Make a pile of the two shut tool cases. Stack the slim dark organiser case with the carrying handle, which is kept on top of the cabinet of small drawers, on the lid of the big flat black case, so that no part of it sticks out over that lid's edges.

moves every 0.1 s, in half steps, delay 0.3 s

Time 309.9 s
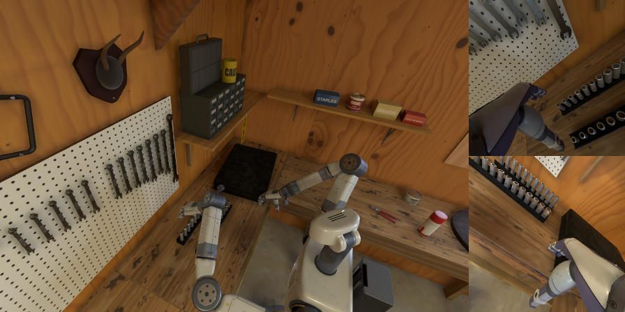C537 R574755477500600500409500541096t515488623i521606624m504606625r487607622l472604602e650647451 L472717420500600500591500459096t515512623i521394624m504394625r487393622l472396602e493700332

hold
R500498500 L500498500
R500492500e500492500 L500492500e500492500
R500482500e502484500 L500482500e500482500
R500472500e504474503 L500472500e500472500
R500464500e502466502 L500464500e500464500
R500456500e496452497 L500456500e500456500
R500448500e497448493 L500448500e500450500
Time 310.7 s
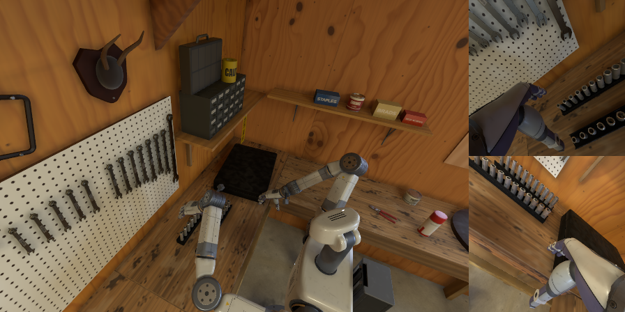C537 R574753477500600500409500541096t515488623i521606624m504606625r487607622l472604602e650645450 L472716420500600500591500459096t515512623i521394624m504394625r487393622l472396602e493698333

R500442500e506450491 L500444500e502448502
R500444500e511454494 L500444500e502450502
R502450500e506456499 L500450500e500452500
R500454500e500452502 L500452500e500452500
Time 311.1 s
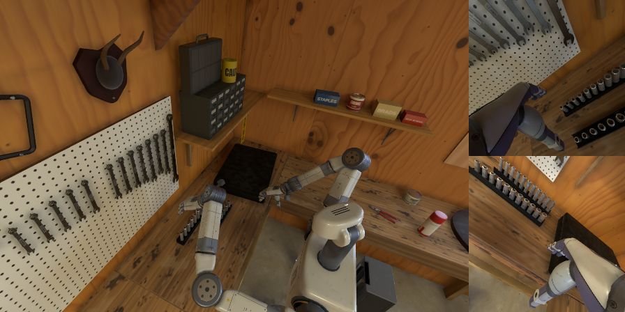C537 R574745477500600500409500541096t515488623i521606624m504606625r487607622l472604602e650637450 L472708421500600500591500459096t515512623i521394624m504394625r487393622l472396602e493690333

R500454500e500452502 L500454500e500452498
R498452500e502452500 L500452500e500452500
R500452500e500454500 L500454500e500454500
R500452500e502454500 L500452500e500454500
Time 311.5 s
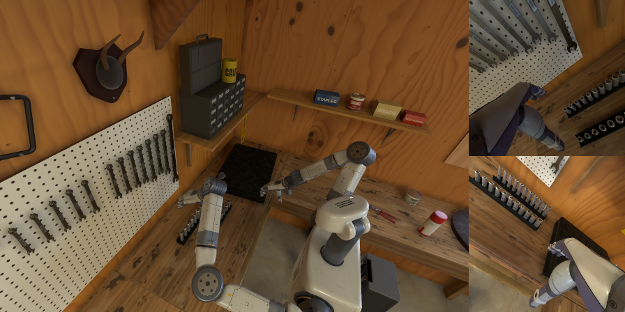C537 R575735477500600500409500541096t515488623i521606624m504606625r487607622l472604602e651628449 L472698420500600500591500459096t515512623i521394624m504394625r487393622l472396602e494681333

R502454500e500454500 L500456500e500454500
R500452500e502454500 L500452500e500452500
R500454500e500452500 L500454500e500452500
R500454500e500454502 L500454500e500454500
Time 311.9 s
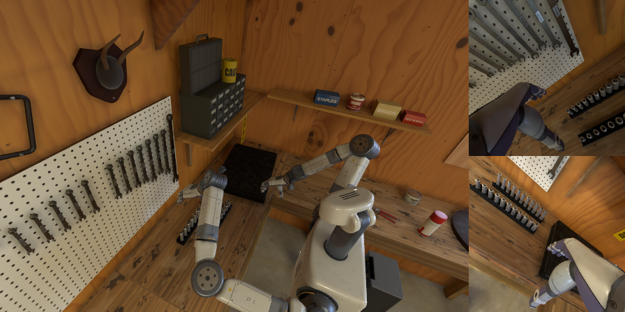C537 R574726477500600500409500541096t515488623i521606624m504606625r487607622l472604602e651619449 L472689420500600500591500459096t515512623i521394624m504394625r487393622l472396602e494672333

R500452500e500452500 L500452500e500452500
R500452500e500452500 L500452500e500452500
R500450500e502452500 L500452500e500452500
R500450500e500452500 L500450500e500450500
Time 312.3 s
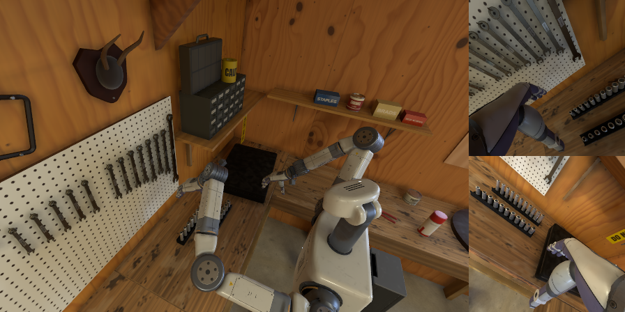C537 R574717477500600500409500541096t515488623i521606624m504606625r487607622l472604602e651610449 L472680420500600500591500459096t515512623i521394624m504394625r487393622l472396602e494663333

R500450500e502452498 L500450500e500450500
R500454500e500452502 L500454500e500452500
R500452500e500452500 L500452500e500452500
R500452500e500452500 L500452500e500452500
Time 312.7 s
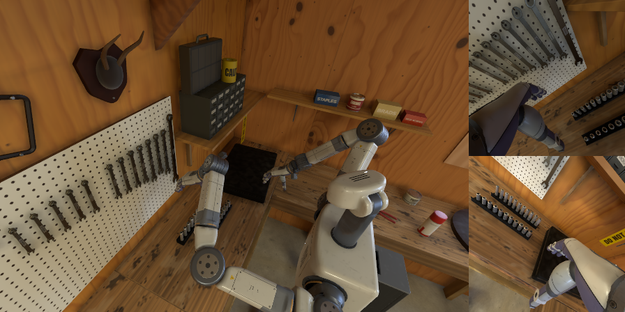C537 R574708477500600500409500541096t515488623i521606624m504606625r487607622l472604602e651601449 L472670420500600500591500459096t515512623i521394624m504394625r487393622l472396602e494654333

R500452500e500452500 L500452500e500452500
R500454500e498452502 L500454500e500452500
R500452500e500452500 L500452500e500452500
R500452500e500452500 L500452500e500452500
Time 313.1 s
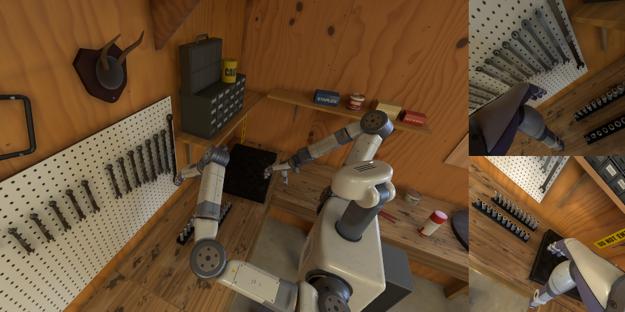C537 R574699476500600500409500541096t515488623i521606624m504606625r487607622l472604602e651592449 L472661420500600500591500459096t515512623i521394624m504394625r487393622l472396602e494644333

R500452500e500452500 L500452500e500452500
R500454500e498452502 L500454500e500452500
R500458500e493450503 L500458500e498456498
R500466500e499462514 L500466500e498460498
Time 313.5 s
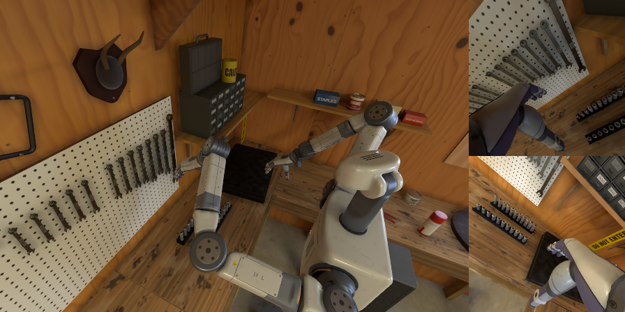C537 R574690477500600500409500541096t515488623i521606624m504606625r487607622l472604602e651583449 L472652420500600500591500459096t515512623i521394624m504394625r487393622l472396602e494635333

R500476500e502474513 L500476500e498472498
R500486500e503488507
Re498494498 L500496500
hold
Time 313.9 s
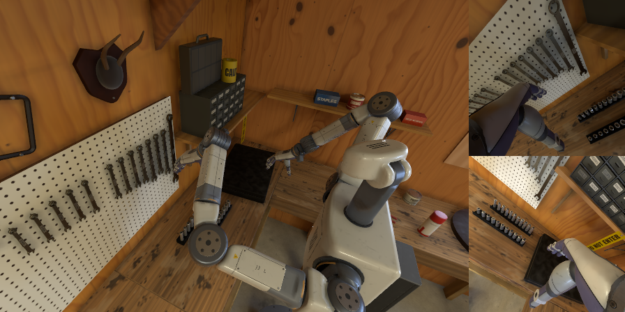C537 R575682476500600500409500541096t515488623i521606624m504606625r487607622l472604602e650574450 L472644420500600500591500459096t515512623i521394624m504394625r487393622l472396602e493627333

hold
hold
R500500500 L500498500 B500500506
B500500518
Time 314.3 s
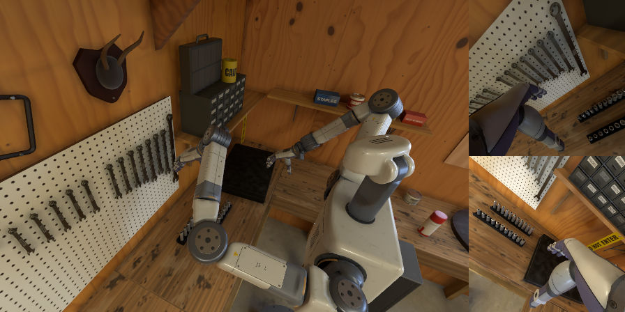C537 R575680477500600500409500541096t515488623i521606624m504606625r487607622l472604602e651572451 L472643421500600500591500459096t515512623i521394624m504394625r487393622l472396602e493625332

B500500533
B500500547
B500500559
B500500568
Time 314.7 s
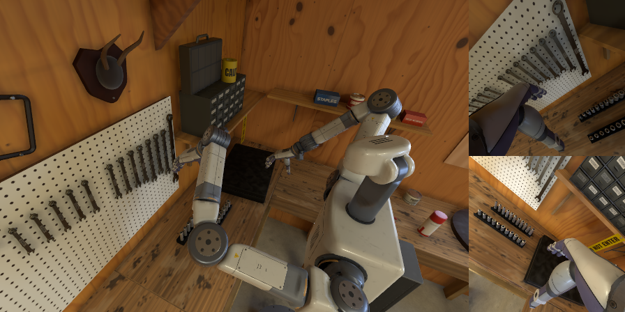C537 R573680476500600500408500540096t515488623i521606624m504606625r487607622l472604602e649572452 L471643419500600500592500460096t515512623i521394624m504394625r487393622l472396602e494625330

B500500574
B500500578
B500500580
B500500577
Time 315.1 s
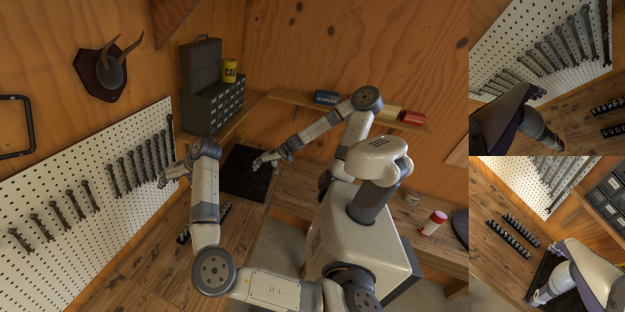C537 R556680470500600500404500527096t515488623i521606624m504606625r487607622l472604602e632572456 L463643399500600500596500474096t515512623i521394624m504394625r487393622l472396602e499625312

B500500571
B500500563
B500500553
B500500541
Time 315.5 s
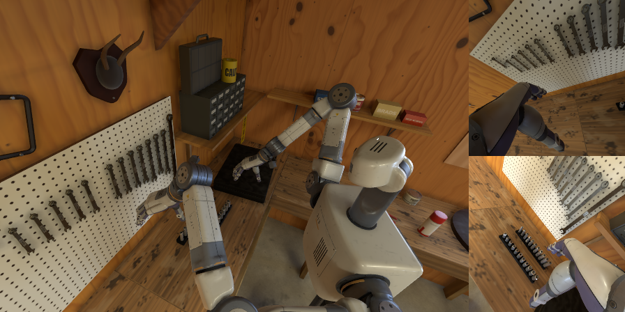C537 R529680452500600500400500502096t515488623i521606624m504606625r487607622l472604602e609572458 L456643360500600500600500498096t515512623i521394624m504394625r487393622l472396602e510625287

B500500527
B500500512
hold
hold
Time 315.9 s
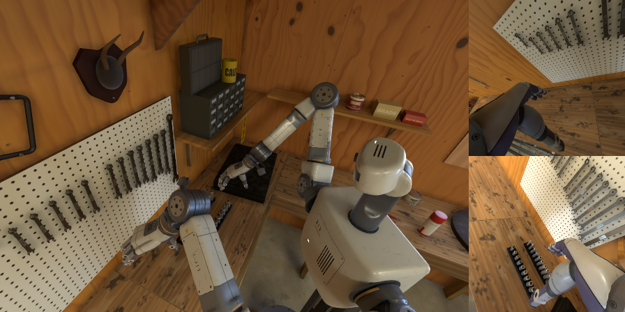C537 R515680438500600500401500487096t515488623i521606624m504606625r487607622l472604602e592572456 L456643337500600500599500513096t515512623i521394624m504394625r487393622l472396602e522625272

hold
hold
hold
R499484518501504504500t500504501i500496501m500495500r500495500l500497502e530506504
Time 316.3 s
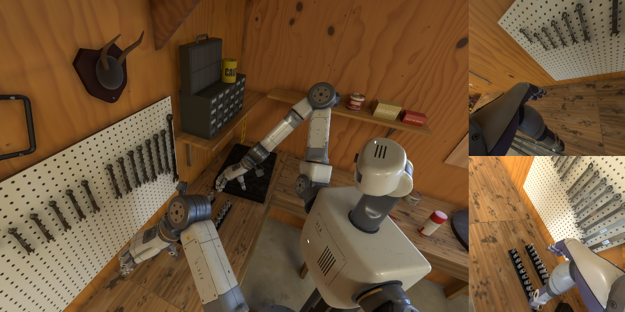C537 R512680435500600500401500484096t515488623i521606624m504606625r487607622l472604602e590572456 L457643332500600500599500516096t515512623i521394624m504394625r487393622l472396602e524625270

R500464541502508513500t500512501i500488501m500488500r500488500l500491505e567516511
R505434570504514523500t500511501i500487501m500488500r500488500e624542522
R516414589505518529500t500513500i500488500m500488500r500488500l501491504e663576529
R522402598504520533500t500511500i500489500m500488500r500488500l501491503e679614534
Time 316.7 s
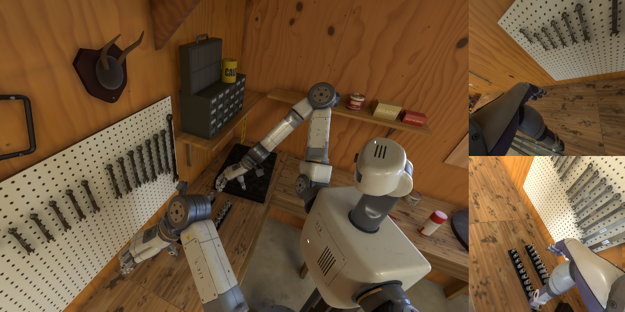C537 R512680436500600500401500485096t515489623i521605625m504606625r487606622l472604602e591573456 L457643332500600500599500516096t515512623i521394624m504394625r487393622l472396602e523625270

R524402598504520533500t500512500i500489500m500488500r500488500l500491502e659634529
R520400598506520534500t500513500i500489500m500488500r500488500l500486501e630642523
R515398601506522534500t500512500i500489500m500488500r500488500l500487500e601642517
R513398602506522534500t500510500i500488500m500488500r500488500l500488500e571630514
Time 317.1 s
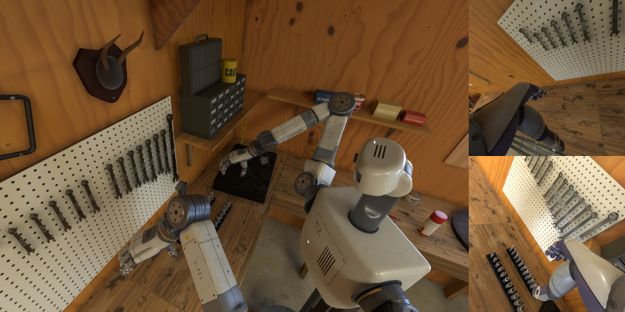C537 R513665451483598503402483495070t515504624i521589626m504590625r488590622l473592608e619585461 L457643332500600500599500516096t515512623i521394624m504394625r487393622l472396602e523625270

R513398602505522536500t500509500i500488500m500488500r500488500l500488500e543628518
R515400603505522536500t500509500i500494500m500493500r500495500l500495500e517636530
R515398605505522536500t500508500i500494500m500495500r500495500l500495500e490640541
R515400605506522534500t500503500m500496500r500497500l500497500e465632546
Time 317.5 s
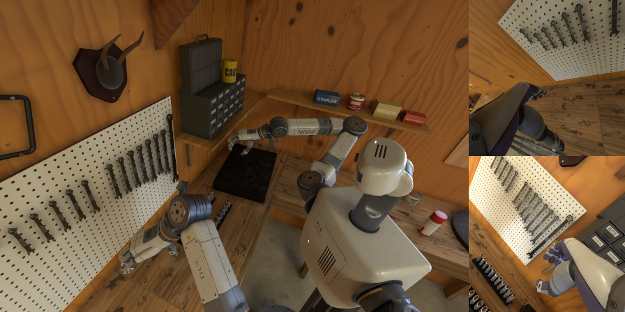C537 R516646470462592510408461508042t515518624i521575626m504575625r488575622l473576609e639612465 L457643332500600500599500516096t515512623i521394624m504394625r487393622l472396602e523625270

R513400602506522534500i500498500m500499500e451608542
R508396597506522534500t500506498i500496499m500497499r500498500e453562534
R502388586506520532500t500502500i500499500m500499500e456510528
R492380572505516527500t500505499i500497499m500498499
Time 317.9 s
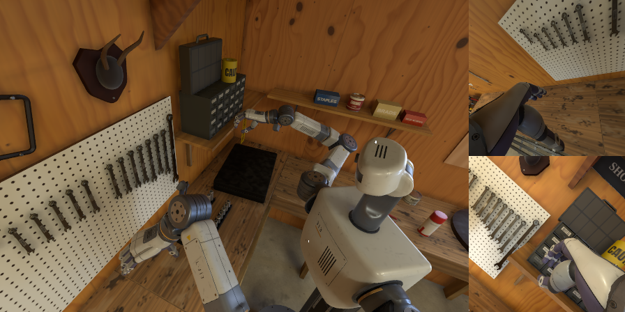C537 R519627490444581519421441518024t515527625i521566626m504566625r488567622l472569609e639637471 L458642332500600500599500516096t515512623i521394624m504394625r487393622l472396602e523625270

R485372558505512525500t501508498i500496498m500498499
R474368542506506522500t500499500i500501500m500501500
R463366532507504518500t500497501m500501501
R457364522506502513500e415432530
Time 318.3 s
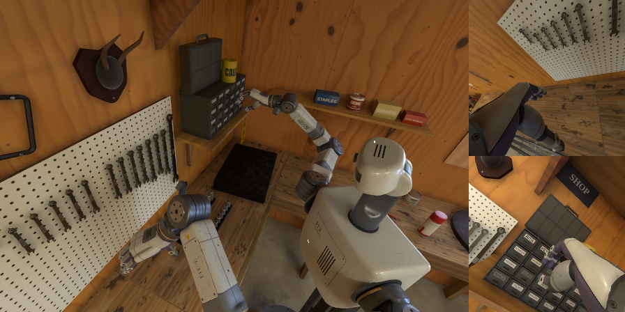C537 R519605508432567529437426525019t515530624i521564625m504564625r488565622l472567609e630643478 L457643332500600500599500516096t515512623i521394624m504394625r487393622l472396602e523625270

R456362518506502511500e412428524
R459366514506500511500e411426516
R461376513506500511500e422426505
R456386516506500511500e427422496
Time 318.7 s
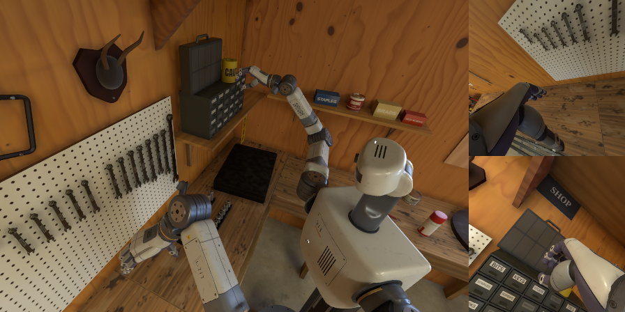C537 R513580515426558534447419524020t515530624i521564625m504565625r488565622l472567609e616633484 L457643332500600500599500516096t515512623i521394624m504394625r487393622l472396602e523625270

R447398522504500509500
R435408528504500509500
R418422533504500509500
R408440535
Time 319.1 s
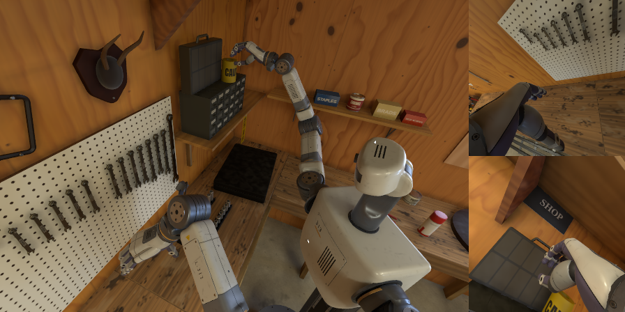C537 R505556518422552535452415522020t515529624i521564625m504565625r488565622l472567609e600619486 L457643332500600500599500516096t515512623i521394624m504394625r487393622l472396602e523625270

R416466533503502505500
R436484524
R465496514
hold
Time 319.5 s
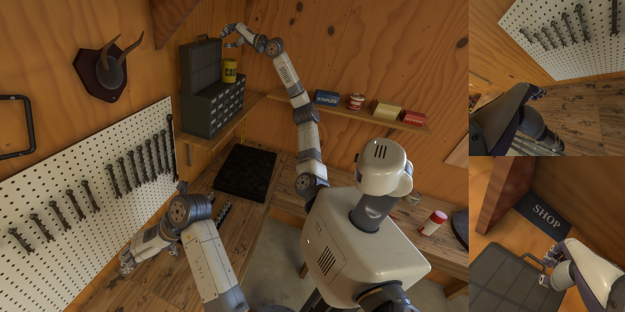C537 R492541524420549536456413520020t515529624i521564625m504565625r488565622l472567609e588601480 L457642332500600500599500516096t515512623i521394624m504394625r487393622l472396602e523625270

hold
hold
hold
hold
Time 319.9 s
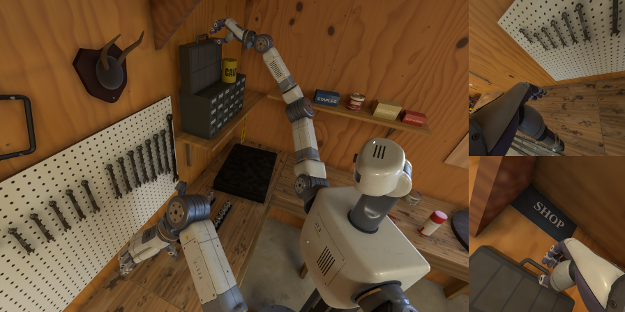C537 R483539528420548537457412520020t515529624i521564625m504565625r488565622l472567609e581597477 L457643332500600500599500516096t515512623i521394624m504394625r487393622l472396602e523625270

hold
R496500499
hold
hold
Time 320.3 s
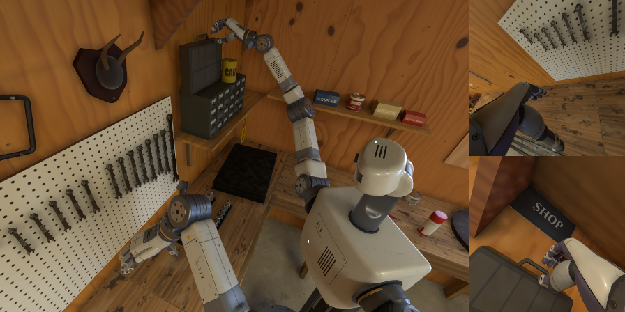C537 R484539528420547537457412520020t515529624i521564625m504565625r488565622l472567609e581597478 L457642332500600500599500516096t515512623i521394624m504394625r487393622l472396602e523625270

hold
hold
R496500501
R484498509
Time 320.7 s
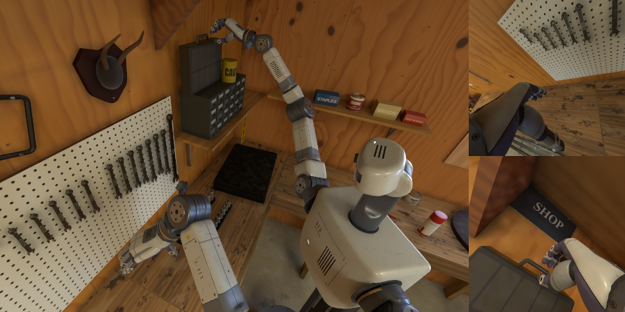C537 R483539528420547537457412520020t515529624i521564625m504565625r488565622l472567609e581596477 L457643332500600500599500516096t515512623i521394624m504394625r487393622l472396602e523625270

R470496519500502500500
R457494524500504500500
R452496525502504502500
R455500522502504502500
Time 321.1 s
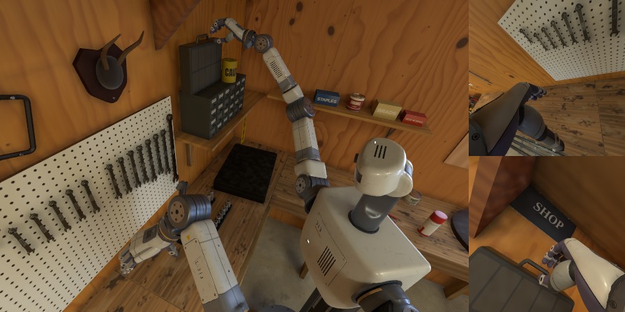C537 R482538528420547537457412520020t515529624i521564625m504565625r488565622l472567609e580596477 L457643332500600500599500516096t515512623i521394624m504394625r487393622l472396602e523625270

R462506517
R471506515
R475506514500500500500
R479504512
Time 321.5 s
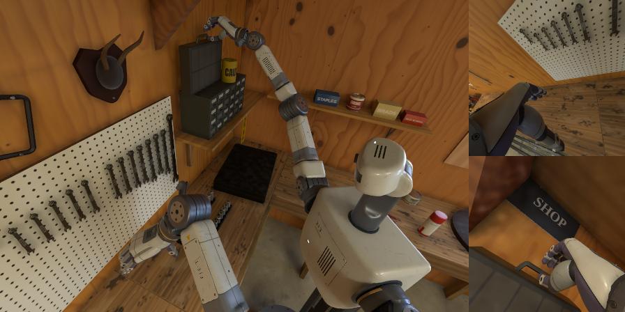C537 R474538533420547539458411520020t515529624i521564625m504565625r488565622l472567609e570592473 L457643332500600500599500516096t515512623i521394624m504394625r487393622l472396602e524625270

R478504510
R480502508
R480502506
R487502504
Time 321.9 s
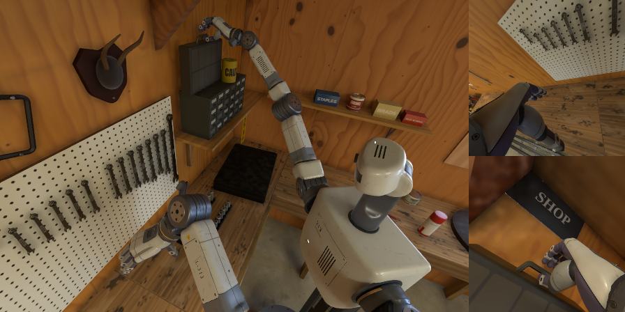C537 R469539535421547539458412520021t515528624i521564625m504565625r488565622l472567609e562591470 L457642332500600500599500516096t515512623i521394624m504394625r487393622l472396602e523625270

R494500501t500502500
Rt500503500
hold
Rt500503499
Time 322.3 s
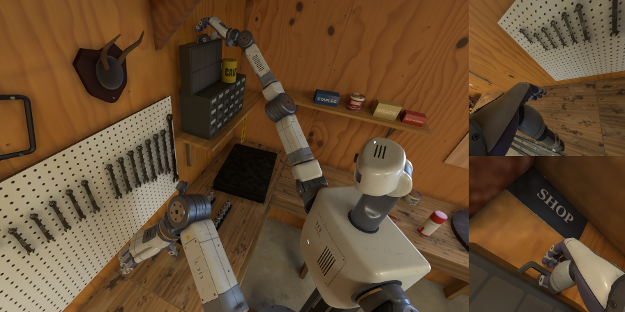C537 R465540537421546539458411520022t515527625i521564625m504565625r488565622l472567609e555590466 L457643332500600500599500516096t515512623i521394624m504394625r487393622l472396602e523625270

Rt500502499i500495500m500495500r500495500l500495500
R502502500
R502502498t500501500i500495500m500494500r500494500l500495500
R504504499i500495500m500494500r500494500l500495500
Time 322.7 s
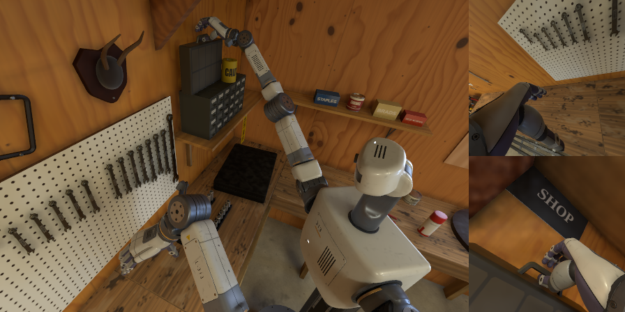C537 R465539537421546539458411520021t515528625i521564625m504565625r488565622l472567609e554590465 L457643332500600500599500516096t515512623i521394624m504394625r487393622l472396602e523625270

Ri500495500m500494500r500494500l500495500
Ri500495500m500494500r500494500l500495500
R500498498t499499500i500495500m500494500r500494500l500495500
R497490493501500504500t500501500i500496500m500498500r500495500l500494500
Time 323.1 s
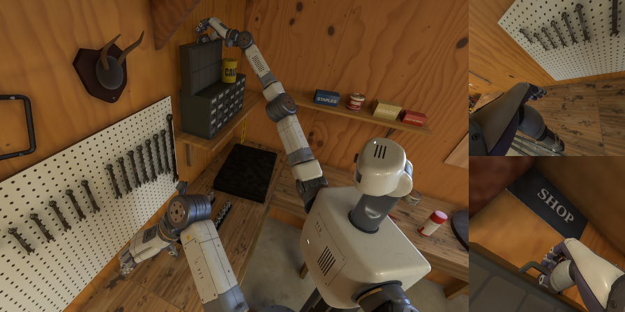C537 R465540537421546539458411520015t515529624i521559625m504558626r488559622l472561609e556590467 L457643332500600500599500516096t515512623i521394624m504394625r487393622l472396602e523625270

R497482483503496507500t501512497i500495498m500498498r500496500l500494500
R499478475503492507500t503529490i499489494m500495496
R501478464503486507500t506544479i498482490m501491494
R505476454503482507500t506545476i499484490m501491495
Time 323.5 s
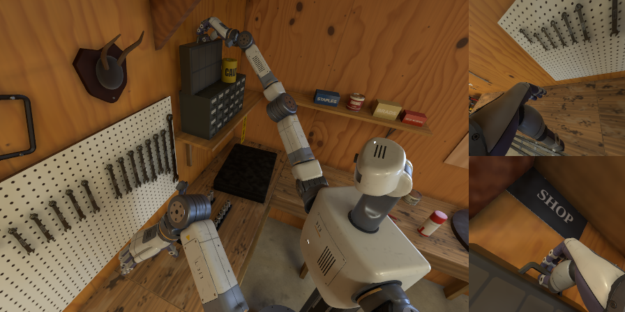C537 R465539536420545539460411520010t514527625i521552626m504552626r487551622l472554609e557591468 L457643332500600500599500516096t515512623i521394624m504394625r487393622l472396602e523625270

R513480445503480507500t506537479i499485492m501493497r500498500l502497499
R520480441503482507500t506534481l502496498
R532480437501486504500t506534481i499482491l503496498
R549480434501492504500t505535480m499494497l502497499
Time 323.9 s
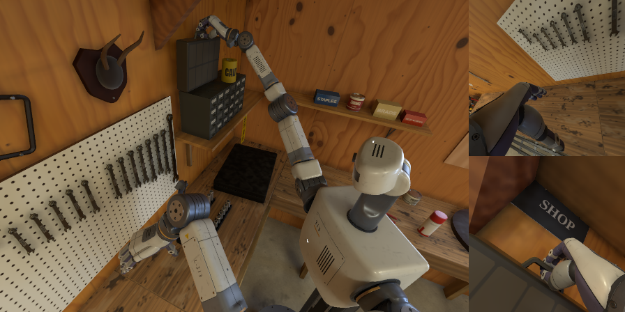C537 R464537530415541533461409515000t515540622i521547622m505545621r487549622l471552610e560592470 L457643333500600500599500516096t515512623i521394624m504394625r487393622l472396602e523625270

R568482432t505536479e590520531
R582488434i499481490l501499500e592524528
R596488437l502498499e590528521
R605492443500502500500
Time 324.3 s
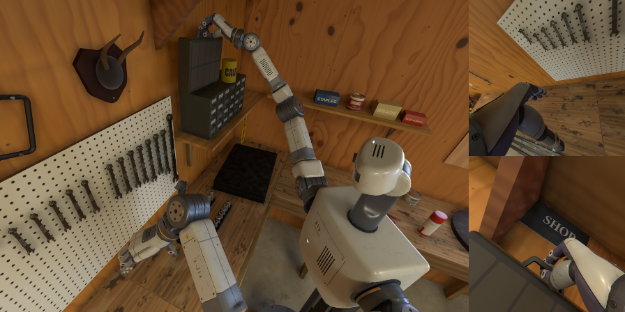C537 R470534519411538527464407510000t516539622i520547623m507545622r487547622l472549609e570595475 L457643333500600500599500516096t515512623i521394624m504394625r487393622l472396602e523625270

R610492446t505537479
R612492448498502500500i498480489m498494497
R609502452498502500500
R602520455
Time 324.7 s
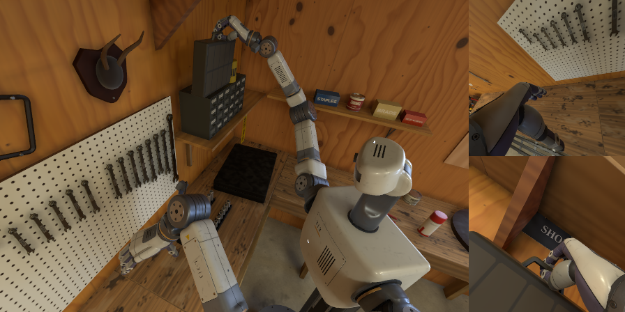C537 R487533508411537528464407510000t516539622i520547624m507544622r487547622l472549609e586601480 L457643332500600500599500516096t515512623i521394624m504394625r487393622l472396602e523625270

R589538460e539572520
R573548467t505538479
R556548474
R538538481
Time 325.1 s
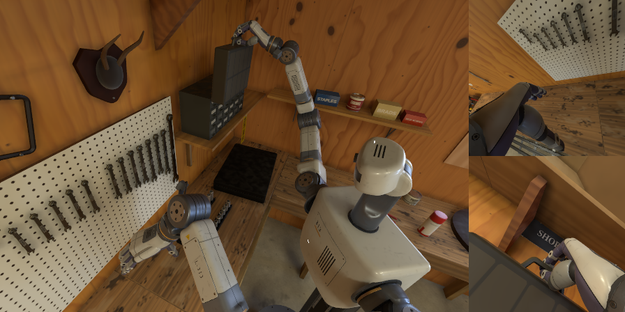C537 R506536499412537529465407511000t516538622i521546624m507544622r487547622l472549609e597610484 L457643332500600500599500516096t515512623i521394624m504394625r487393622l472396602e523625270

R525522486
Rl502498499
Ri497480488
Rm499494497
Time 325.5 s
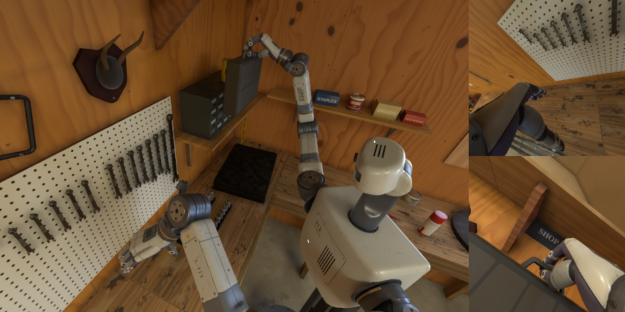C537 R516545495412537529465407511000t516538623i521546624m506544622r487547622l472549609e600624487 L457643333500600500599500516096t515512623i521394624m504394625r487393622l472396602e523625270

Ri497479488
hold
R503506496t506539478i497478488m501495497e504506499 L502510498e500510500
R503522496m501495497l503498499e504522499 L502526498e500526500
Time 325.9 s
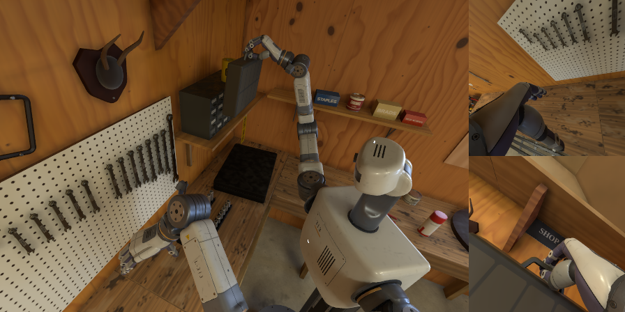C537 R516546495412538528464407511000t516538623i521546623m506543622r487547622l472550609e600625487 L457643332500600500599500516096t515512623i521394624m504394625r487393622l472396602e523625270

R503540496i497477487e502542500 L501544496e500544500
R503552496m501494497e500556502 L501556496e500554498
R503556496l502498499e498558502 L500560498e500556498
R503554496e500554500 L502556498e500554500
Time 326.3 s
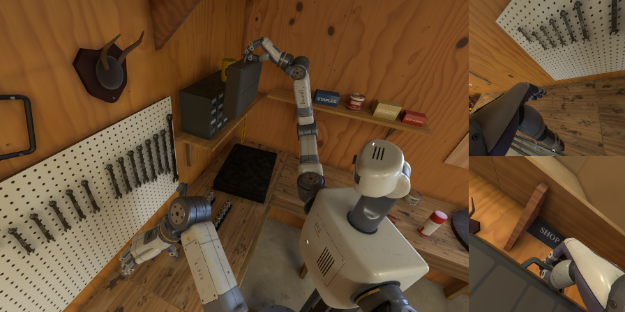C537 R517549495412538528464407511000t515538623i521547624m505542622r487547622l472550609e601627487 L457646333500600500599500516096t515512623i521394624m504394625r487393622l472396602e523627270

R505546497e502546498 L502548498e500550502
R505532497l501499499e507532495 L503534496e501542504
hold
Ri497476486
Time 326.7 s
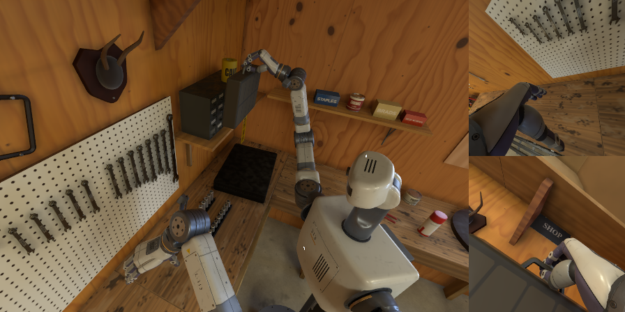C537 R516558495412537528464407511000t515538623i521547624m504541622r487547622l473550609e600638488 L457656333500600500599500516096t515512623i521394624m504394625r487393622l472396602e523637270

Rt506540478
hold
Rl502499500
L500502498
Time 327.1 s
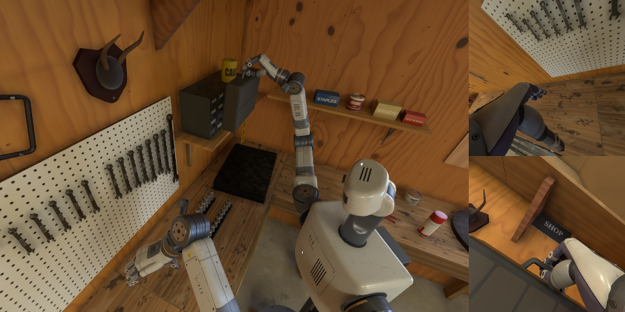C537 R516563495412538528464407511000t515538623i521547624m504541622r487547622l472551608e601642487 L457660332500600500599500516096t515512623i521394624m504394625r487393622l472396602e524642271

R506506503
R512522512
R521544528i497475486e515554505
R530568544502502502500l501498499e541568500
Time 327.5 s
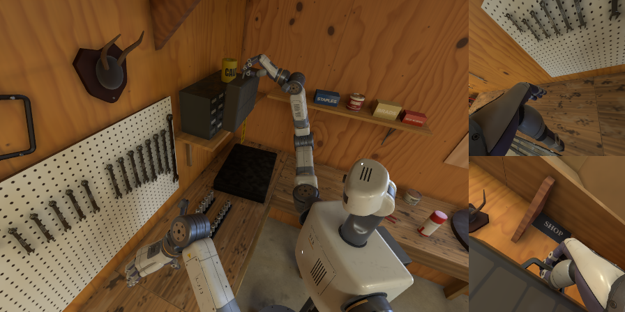C537 R516563495412538528464407511000t515538623i521547624m504541622r487547622l473551609e601642487 L457660332500600500599500516096t515512623i521394624m504394625r487393622l472396602e524642270

R540588559i497474485e567582490 Le500498500
R546604568e575590482 Le500498500
R549610573502500502500t507540477
R547612572
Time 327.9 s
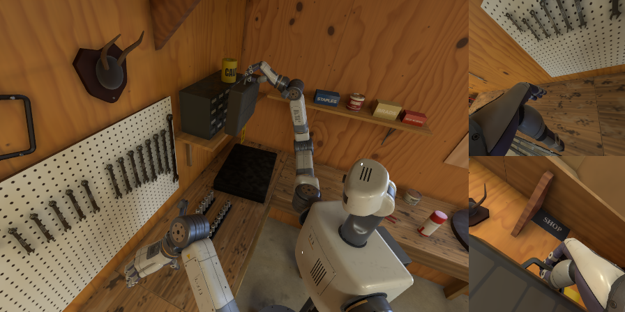C537 R520573501412536529465407511000t515538623i521547625m504541622r487547622l473551609e603651488 L457660332500600500599500516096t515512623i521394624m504394625r487393622l472396602e524642270

R544610569502500502500
R544610569
R544608569500500502500
R545608572
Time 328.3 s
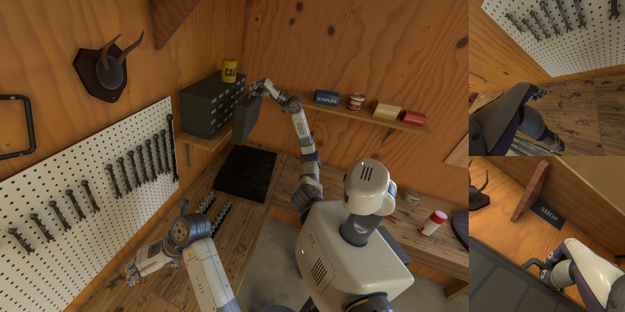C537 R528594515411534530467406511000t516538623i521547624m504540622r487547622l472551609e617669483 L457660333500600500599500516096t515512623i521394624m504394625r487393622l472396602e524642270

R545610572502500502500
R545612572
R545610572502502502500
R545610572
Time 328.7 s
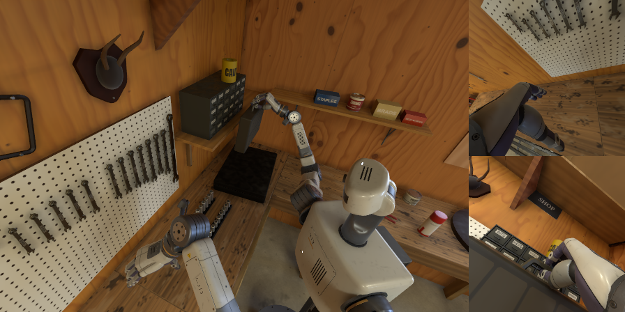C537 R536616529410533530469406511000t516538623i521547624m504540622r487547622l472551609e621685477 L457660332500600500599500516096t515512623i521394624m504394625r487393622l472396602e524642270

R544608569502500502500
R542610565504500503500
R536610556504500509500
R527608540507500518500e455550479
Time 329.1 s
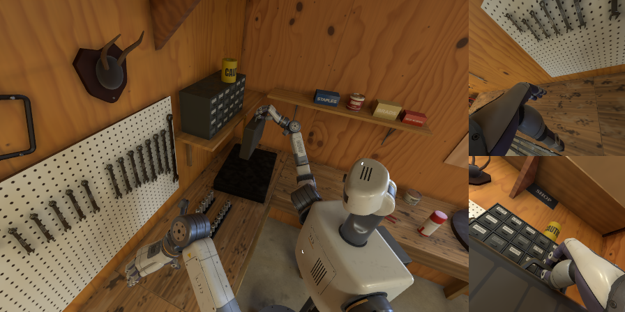C537 R545638544410531531471405510000t516538623i521547624m504540622r487547622l472551609e616699472 L457660333500600500599500516096t515512623i521394624m504394625r487393622l472396602e524642270

R516604521510500524500i497474484l501499500e446556473
R507600507510500531500e439556470
R500594498512500533500i497474484
R499594496512500535500
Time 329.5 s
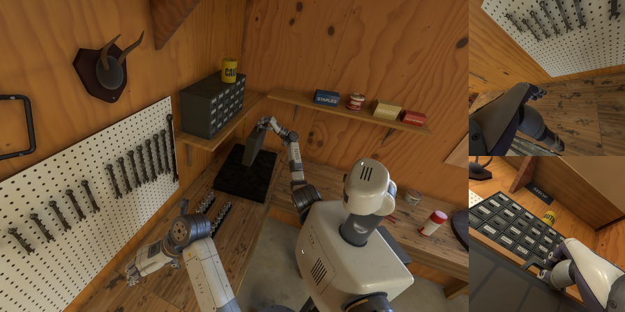C537 R551660554408522531479402507000t516538623i521547624m504540622r487547622l472551609e608708469 L457660333500600500599500516096t515512623i521394624m504394625r487393622l472396602e524642270

R496592497512500533500l501498499e439522486
R492586498511500529500e462506497
R487576502508500520500e477496506
R485562501506500513500e479490512
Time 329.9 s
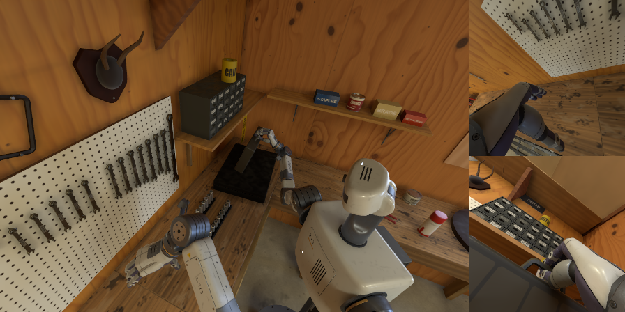C537 R551678555406499533501400500000t515538623i521546624m504540622r487547622l472551609e596718464 L457660332500600500599500516096t515512623i521394624m504394625r487393622l472396602e524642270

R485552503502500509500l501499500e482486517
R483538503e486484518
R485528501e493486515
Rl501498499e496490511
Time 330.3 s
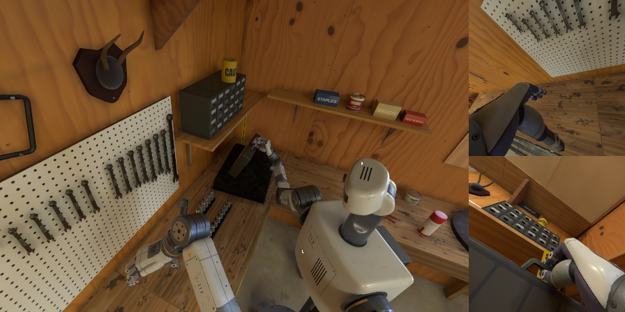C537 R549691556406487533512401496000t515538624i521546624m505540622r487547622l472551609e590719464 L457660333500600500599500516096t515512623i521394624m504394625r487393622l472396602e524642270

Ri497474484
R498504500
hold
R500504500t507538479
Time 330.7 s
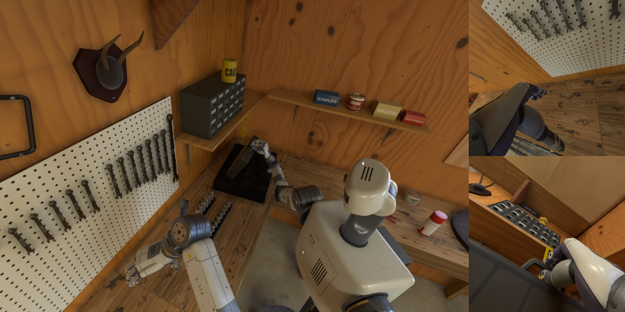C537 R547697556407485533514401495000t515538623i521546624m504540622r487547622l472551609e588716466 L457660332500600500599500516096t515512623i521394624m504394625r487393622l472396602e524642270

R517508495500500498500t506531486i497478488m501498499
R537514487499498494500t505524490i498481490m500499500l502498500
R561522479496500489500t505520492i498482491m499500500
R576528474493500484500t503518494i498484492m499500500l501499500
R585534472492500480500t503517494i498485493m500501500l501498499
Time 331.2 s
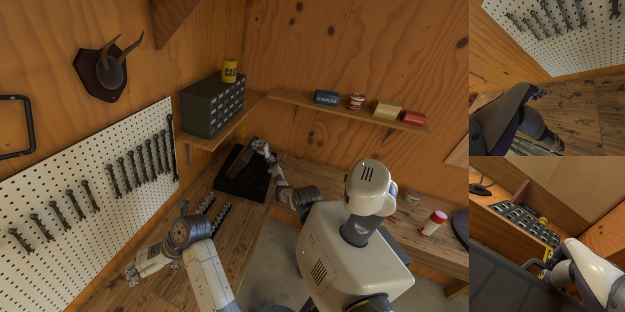C537 R548697556407486533513401495000t516539623i521547624m505541622r487547622l472551609e589716466 L457660332500600500599500516096t515512623i521394624m504394625r487393622l472396602e524642270

R583532471493500474500t503516495i499487494e540520473
R581540473491500472500t503515495i499489495l500499500e510516481
R576548474489500471500t503512496e494512491
R565558478488500469500t503509498e501504496
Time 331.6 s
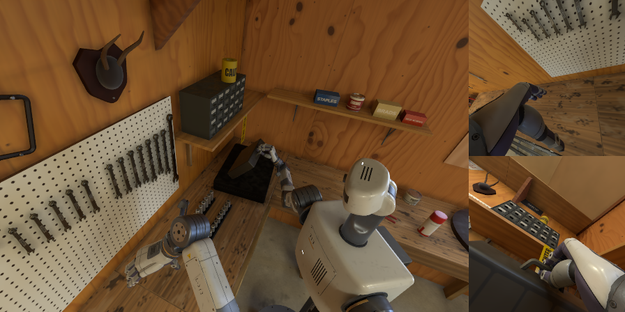C537 R560704552406496533504400499000t516537624i521546624m504541622r487547622l473551609e598721460 L457660332500600500599500516096t515512623i521394624m504394625r487393622l472396602e524642270

R552560484490500468500t503508499i503490497m500498499l500498499e509500498
R536564491488500467500t501510498m500497500e515498499
R519566498488500467500l501497499e516498499
R497568506488500469500t499511497m501496499l502497499e513500498
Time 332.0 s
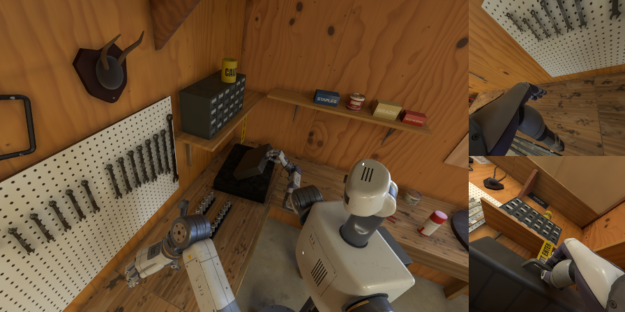C537 R575712546406512532488401504000t516542621i517550625m504546623r487547622l472550610e599723458 L457660332500600500599500516096t515512623i521394624m504394625r487393622l472396602e524642270

R480568510490500469500m501499500
R467564512491500474500m500502501l502497499
R463560513494500478500t499516495i500493498m500499500l502498499
R463554511495500483500t500520494i500497499l502500500
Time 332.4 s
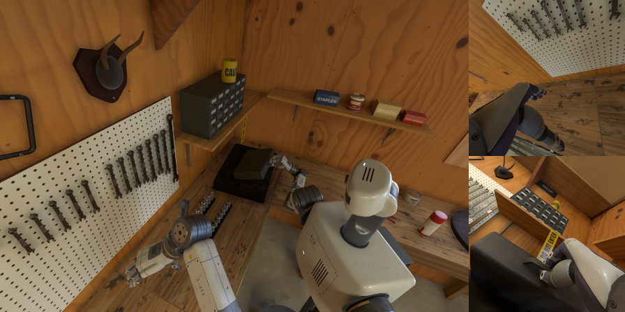C537 R580724545410530531472405510000t517539623i520550626m504544624r487547622l472551610e601722458 L458660332500600500599500516096t515512623i521394624m504394625r487393622l472396602e524642270

R465548512495500485500
R469538510496500489500
R478530508497500493500
R485524505499500496500t502520493
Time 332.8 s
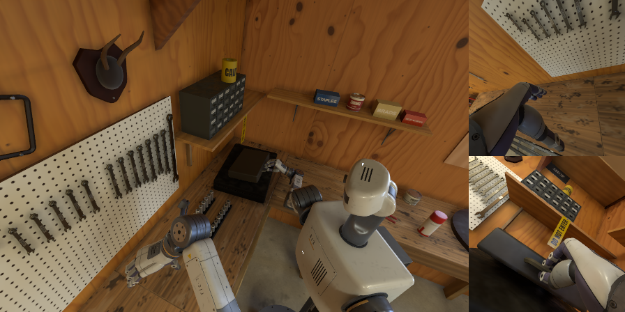C537 R574737547415543529459410514000t516533625i521546624m504543624r488547622l473550609e601722459 L457660332500600500599500516096t515512623i521394624m504394625r487393622l472396602e524642270

R489520504499500496500
R493512503
hold
R498506500
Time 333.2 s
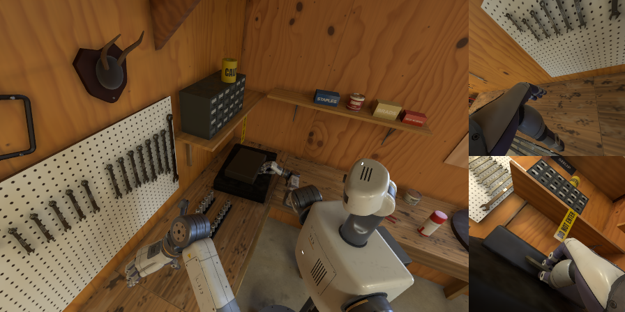C537 R569744548417547529455412515000t516534625i520547625m504543624r488547622l474551610e600720461 L457660332500600500599500516096t515512623i521394624m504394625r487393622l472396602e524642270

Rt502520493l499499499
hold
Rt501511496i500498499l500499500
R500504500t500501500i500499500l501499500
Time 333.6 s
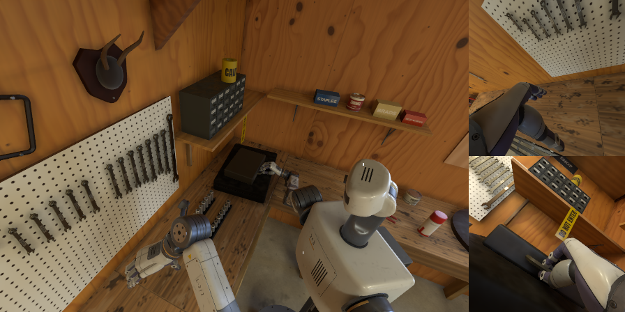C537 R569745549417548529454412515000t516535625i521548625m504543624r488547622l474552610e600719462 L457660332500600500599500516096t515512623i521394624m504394625r487393622l472396602e524642270

R502502500t500498500i500502500m500502500r500502500l501502500
R504500499t500496500i500505501m500505500r500505500l501503500
R507500497t500493499i500514500m499516502r500514500l500512500
R507498497t499488498i500522499m499521502r500517500l499513500
R506496499t499492499i500523497m500516501r500514500l499510500
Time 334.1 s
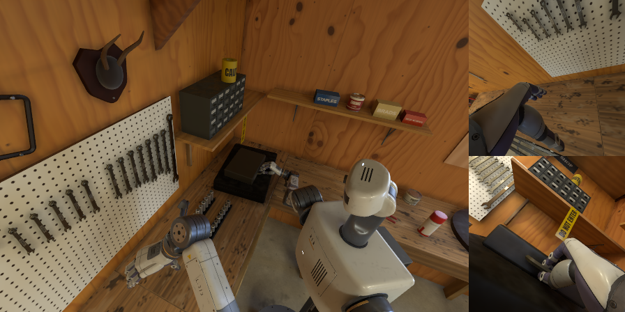C537 R569745549417548528454413515000t516532625i520548625m504544624r488548622l474552610e600720462 L457660332500600500599500516096t515512623i521394624m504394625r487393622l472396602e524642270

R504494499t499500500i501516499m500511501r500508500l499506499
R504494499m501507500l499504499
R507494497m501506500
R513494494t500502500i500501501l499502500
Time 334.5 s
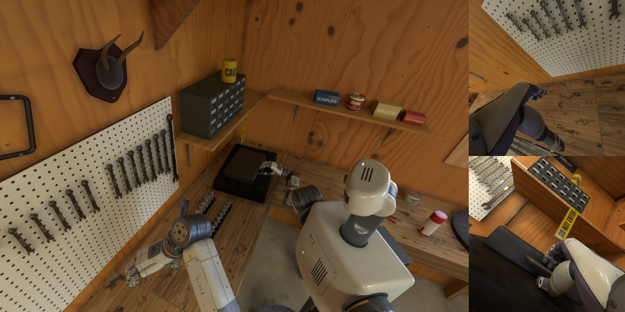C537 R570744548417549528454413516025t515523624i520565624m503561625r487564622l474565610e600720461 L457660332500600500599500516096t515512623i521394624m504394625r487393622l472396602e524642270

R526492491t500501500i500498501m500500501
R537484489i500495501m499498500
R541472488499500496500i500494501e509508487
R541454486498500491500t500487500i500509501m500512500r500512500l500513500e494512489
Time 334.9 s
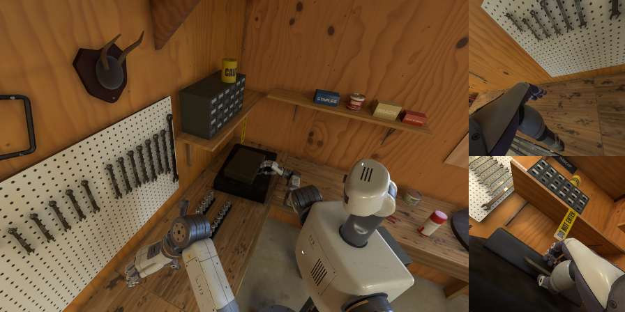C537 R572743548417549528454413516029t515527625i521573624m505569625r487567622l473569609e600721460 L457660332500600500599500516096t515512623i521394624m504394625r487393622l472396602e524642270

R542430484495500485500t500484500i500514500m500516500l500514500e485510491
R542416484493500482500i500514500r500512500e493504497
R541410486494500480500r500508500l500506500e506498501
R537422487493500482500l500504500e518494503
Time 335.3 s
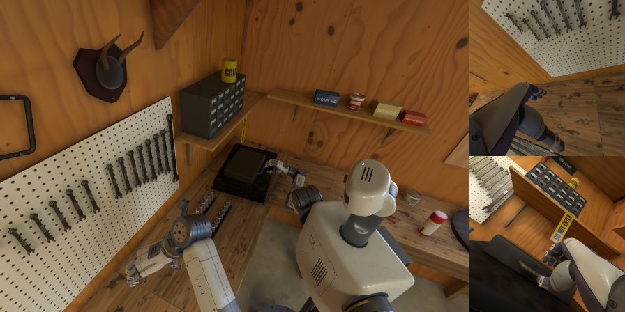C537 R580737545419552528451414516036t515522625i521573626m504573626r487572622l473575610e602722458 L457660332500600500599500516096t515512623i521394624m504394625r487393622l472396602e524642270

R528440491494500487500
R517462495
R507484497498500498500
R502496500
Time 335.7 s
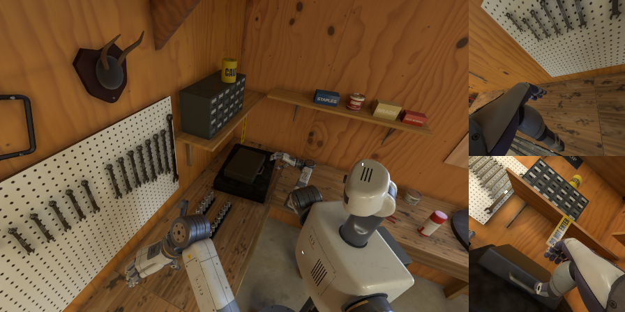C537 R586723542426561526442421520057t515511625i521583626m504583625r487582622l473585609e602722458 L457660332500600500599500516096t515512623i521394624m504394625r487393622l472396602e524642270

hold
hold
hold
hold
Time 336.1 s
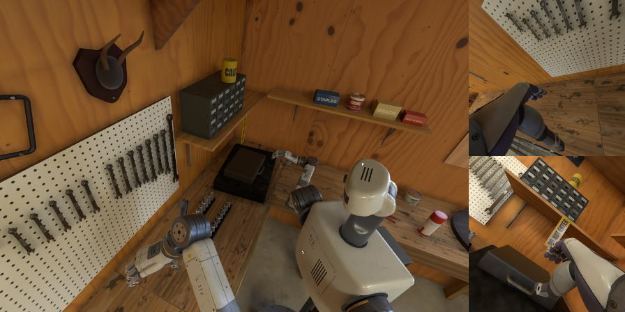C537 R589718542428564525439424521057t515511625i521583626m504583625r487583622l473586609e604722458 L457660332500600500599500516096t515512623i521394624m504394625r487393622l472396602e524642270

R500500500
R502500500
hold
hold
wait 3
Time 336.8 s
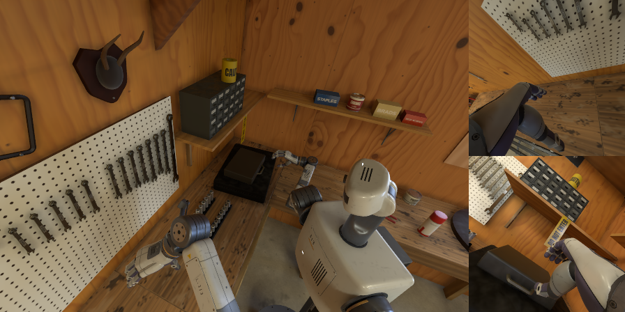C537 R589718542428564525439423521057t515511625i521583626m504583625r487583622l473586609e604721458 L457660332500600500599500516096t515512623i521394624m504394625r487393622l472396602e524642270

hold
hold
hold
hold
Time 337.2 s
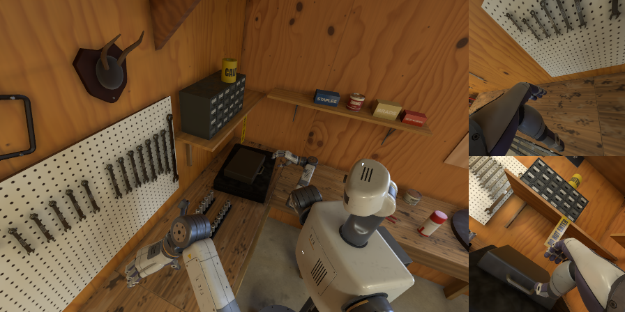C537 R589718542428564525439423521057t515511625i521583626m504583625r487583622l473586609e604721458 L457660332500600500599500516096t515512623i521394624m504394625r487393622l472396602e524642270

hold
hold
hold
hold
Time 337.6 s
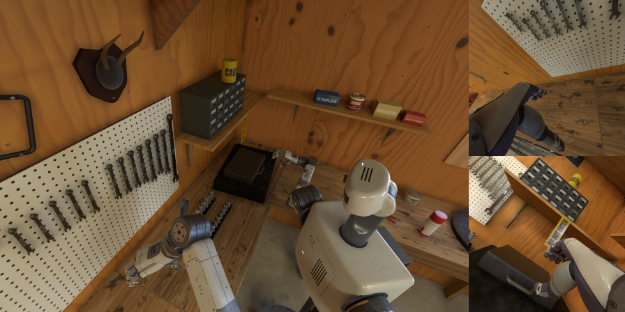C537 R589718542428564525439423521057t515511625i521583626m504583625r487583622l473586609e604721458 L457660332500600500599500516096t515512623i521394624m504394625r487393622l472396602e524642270

done
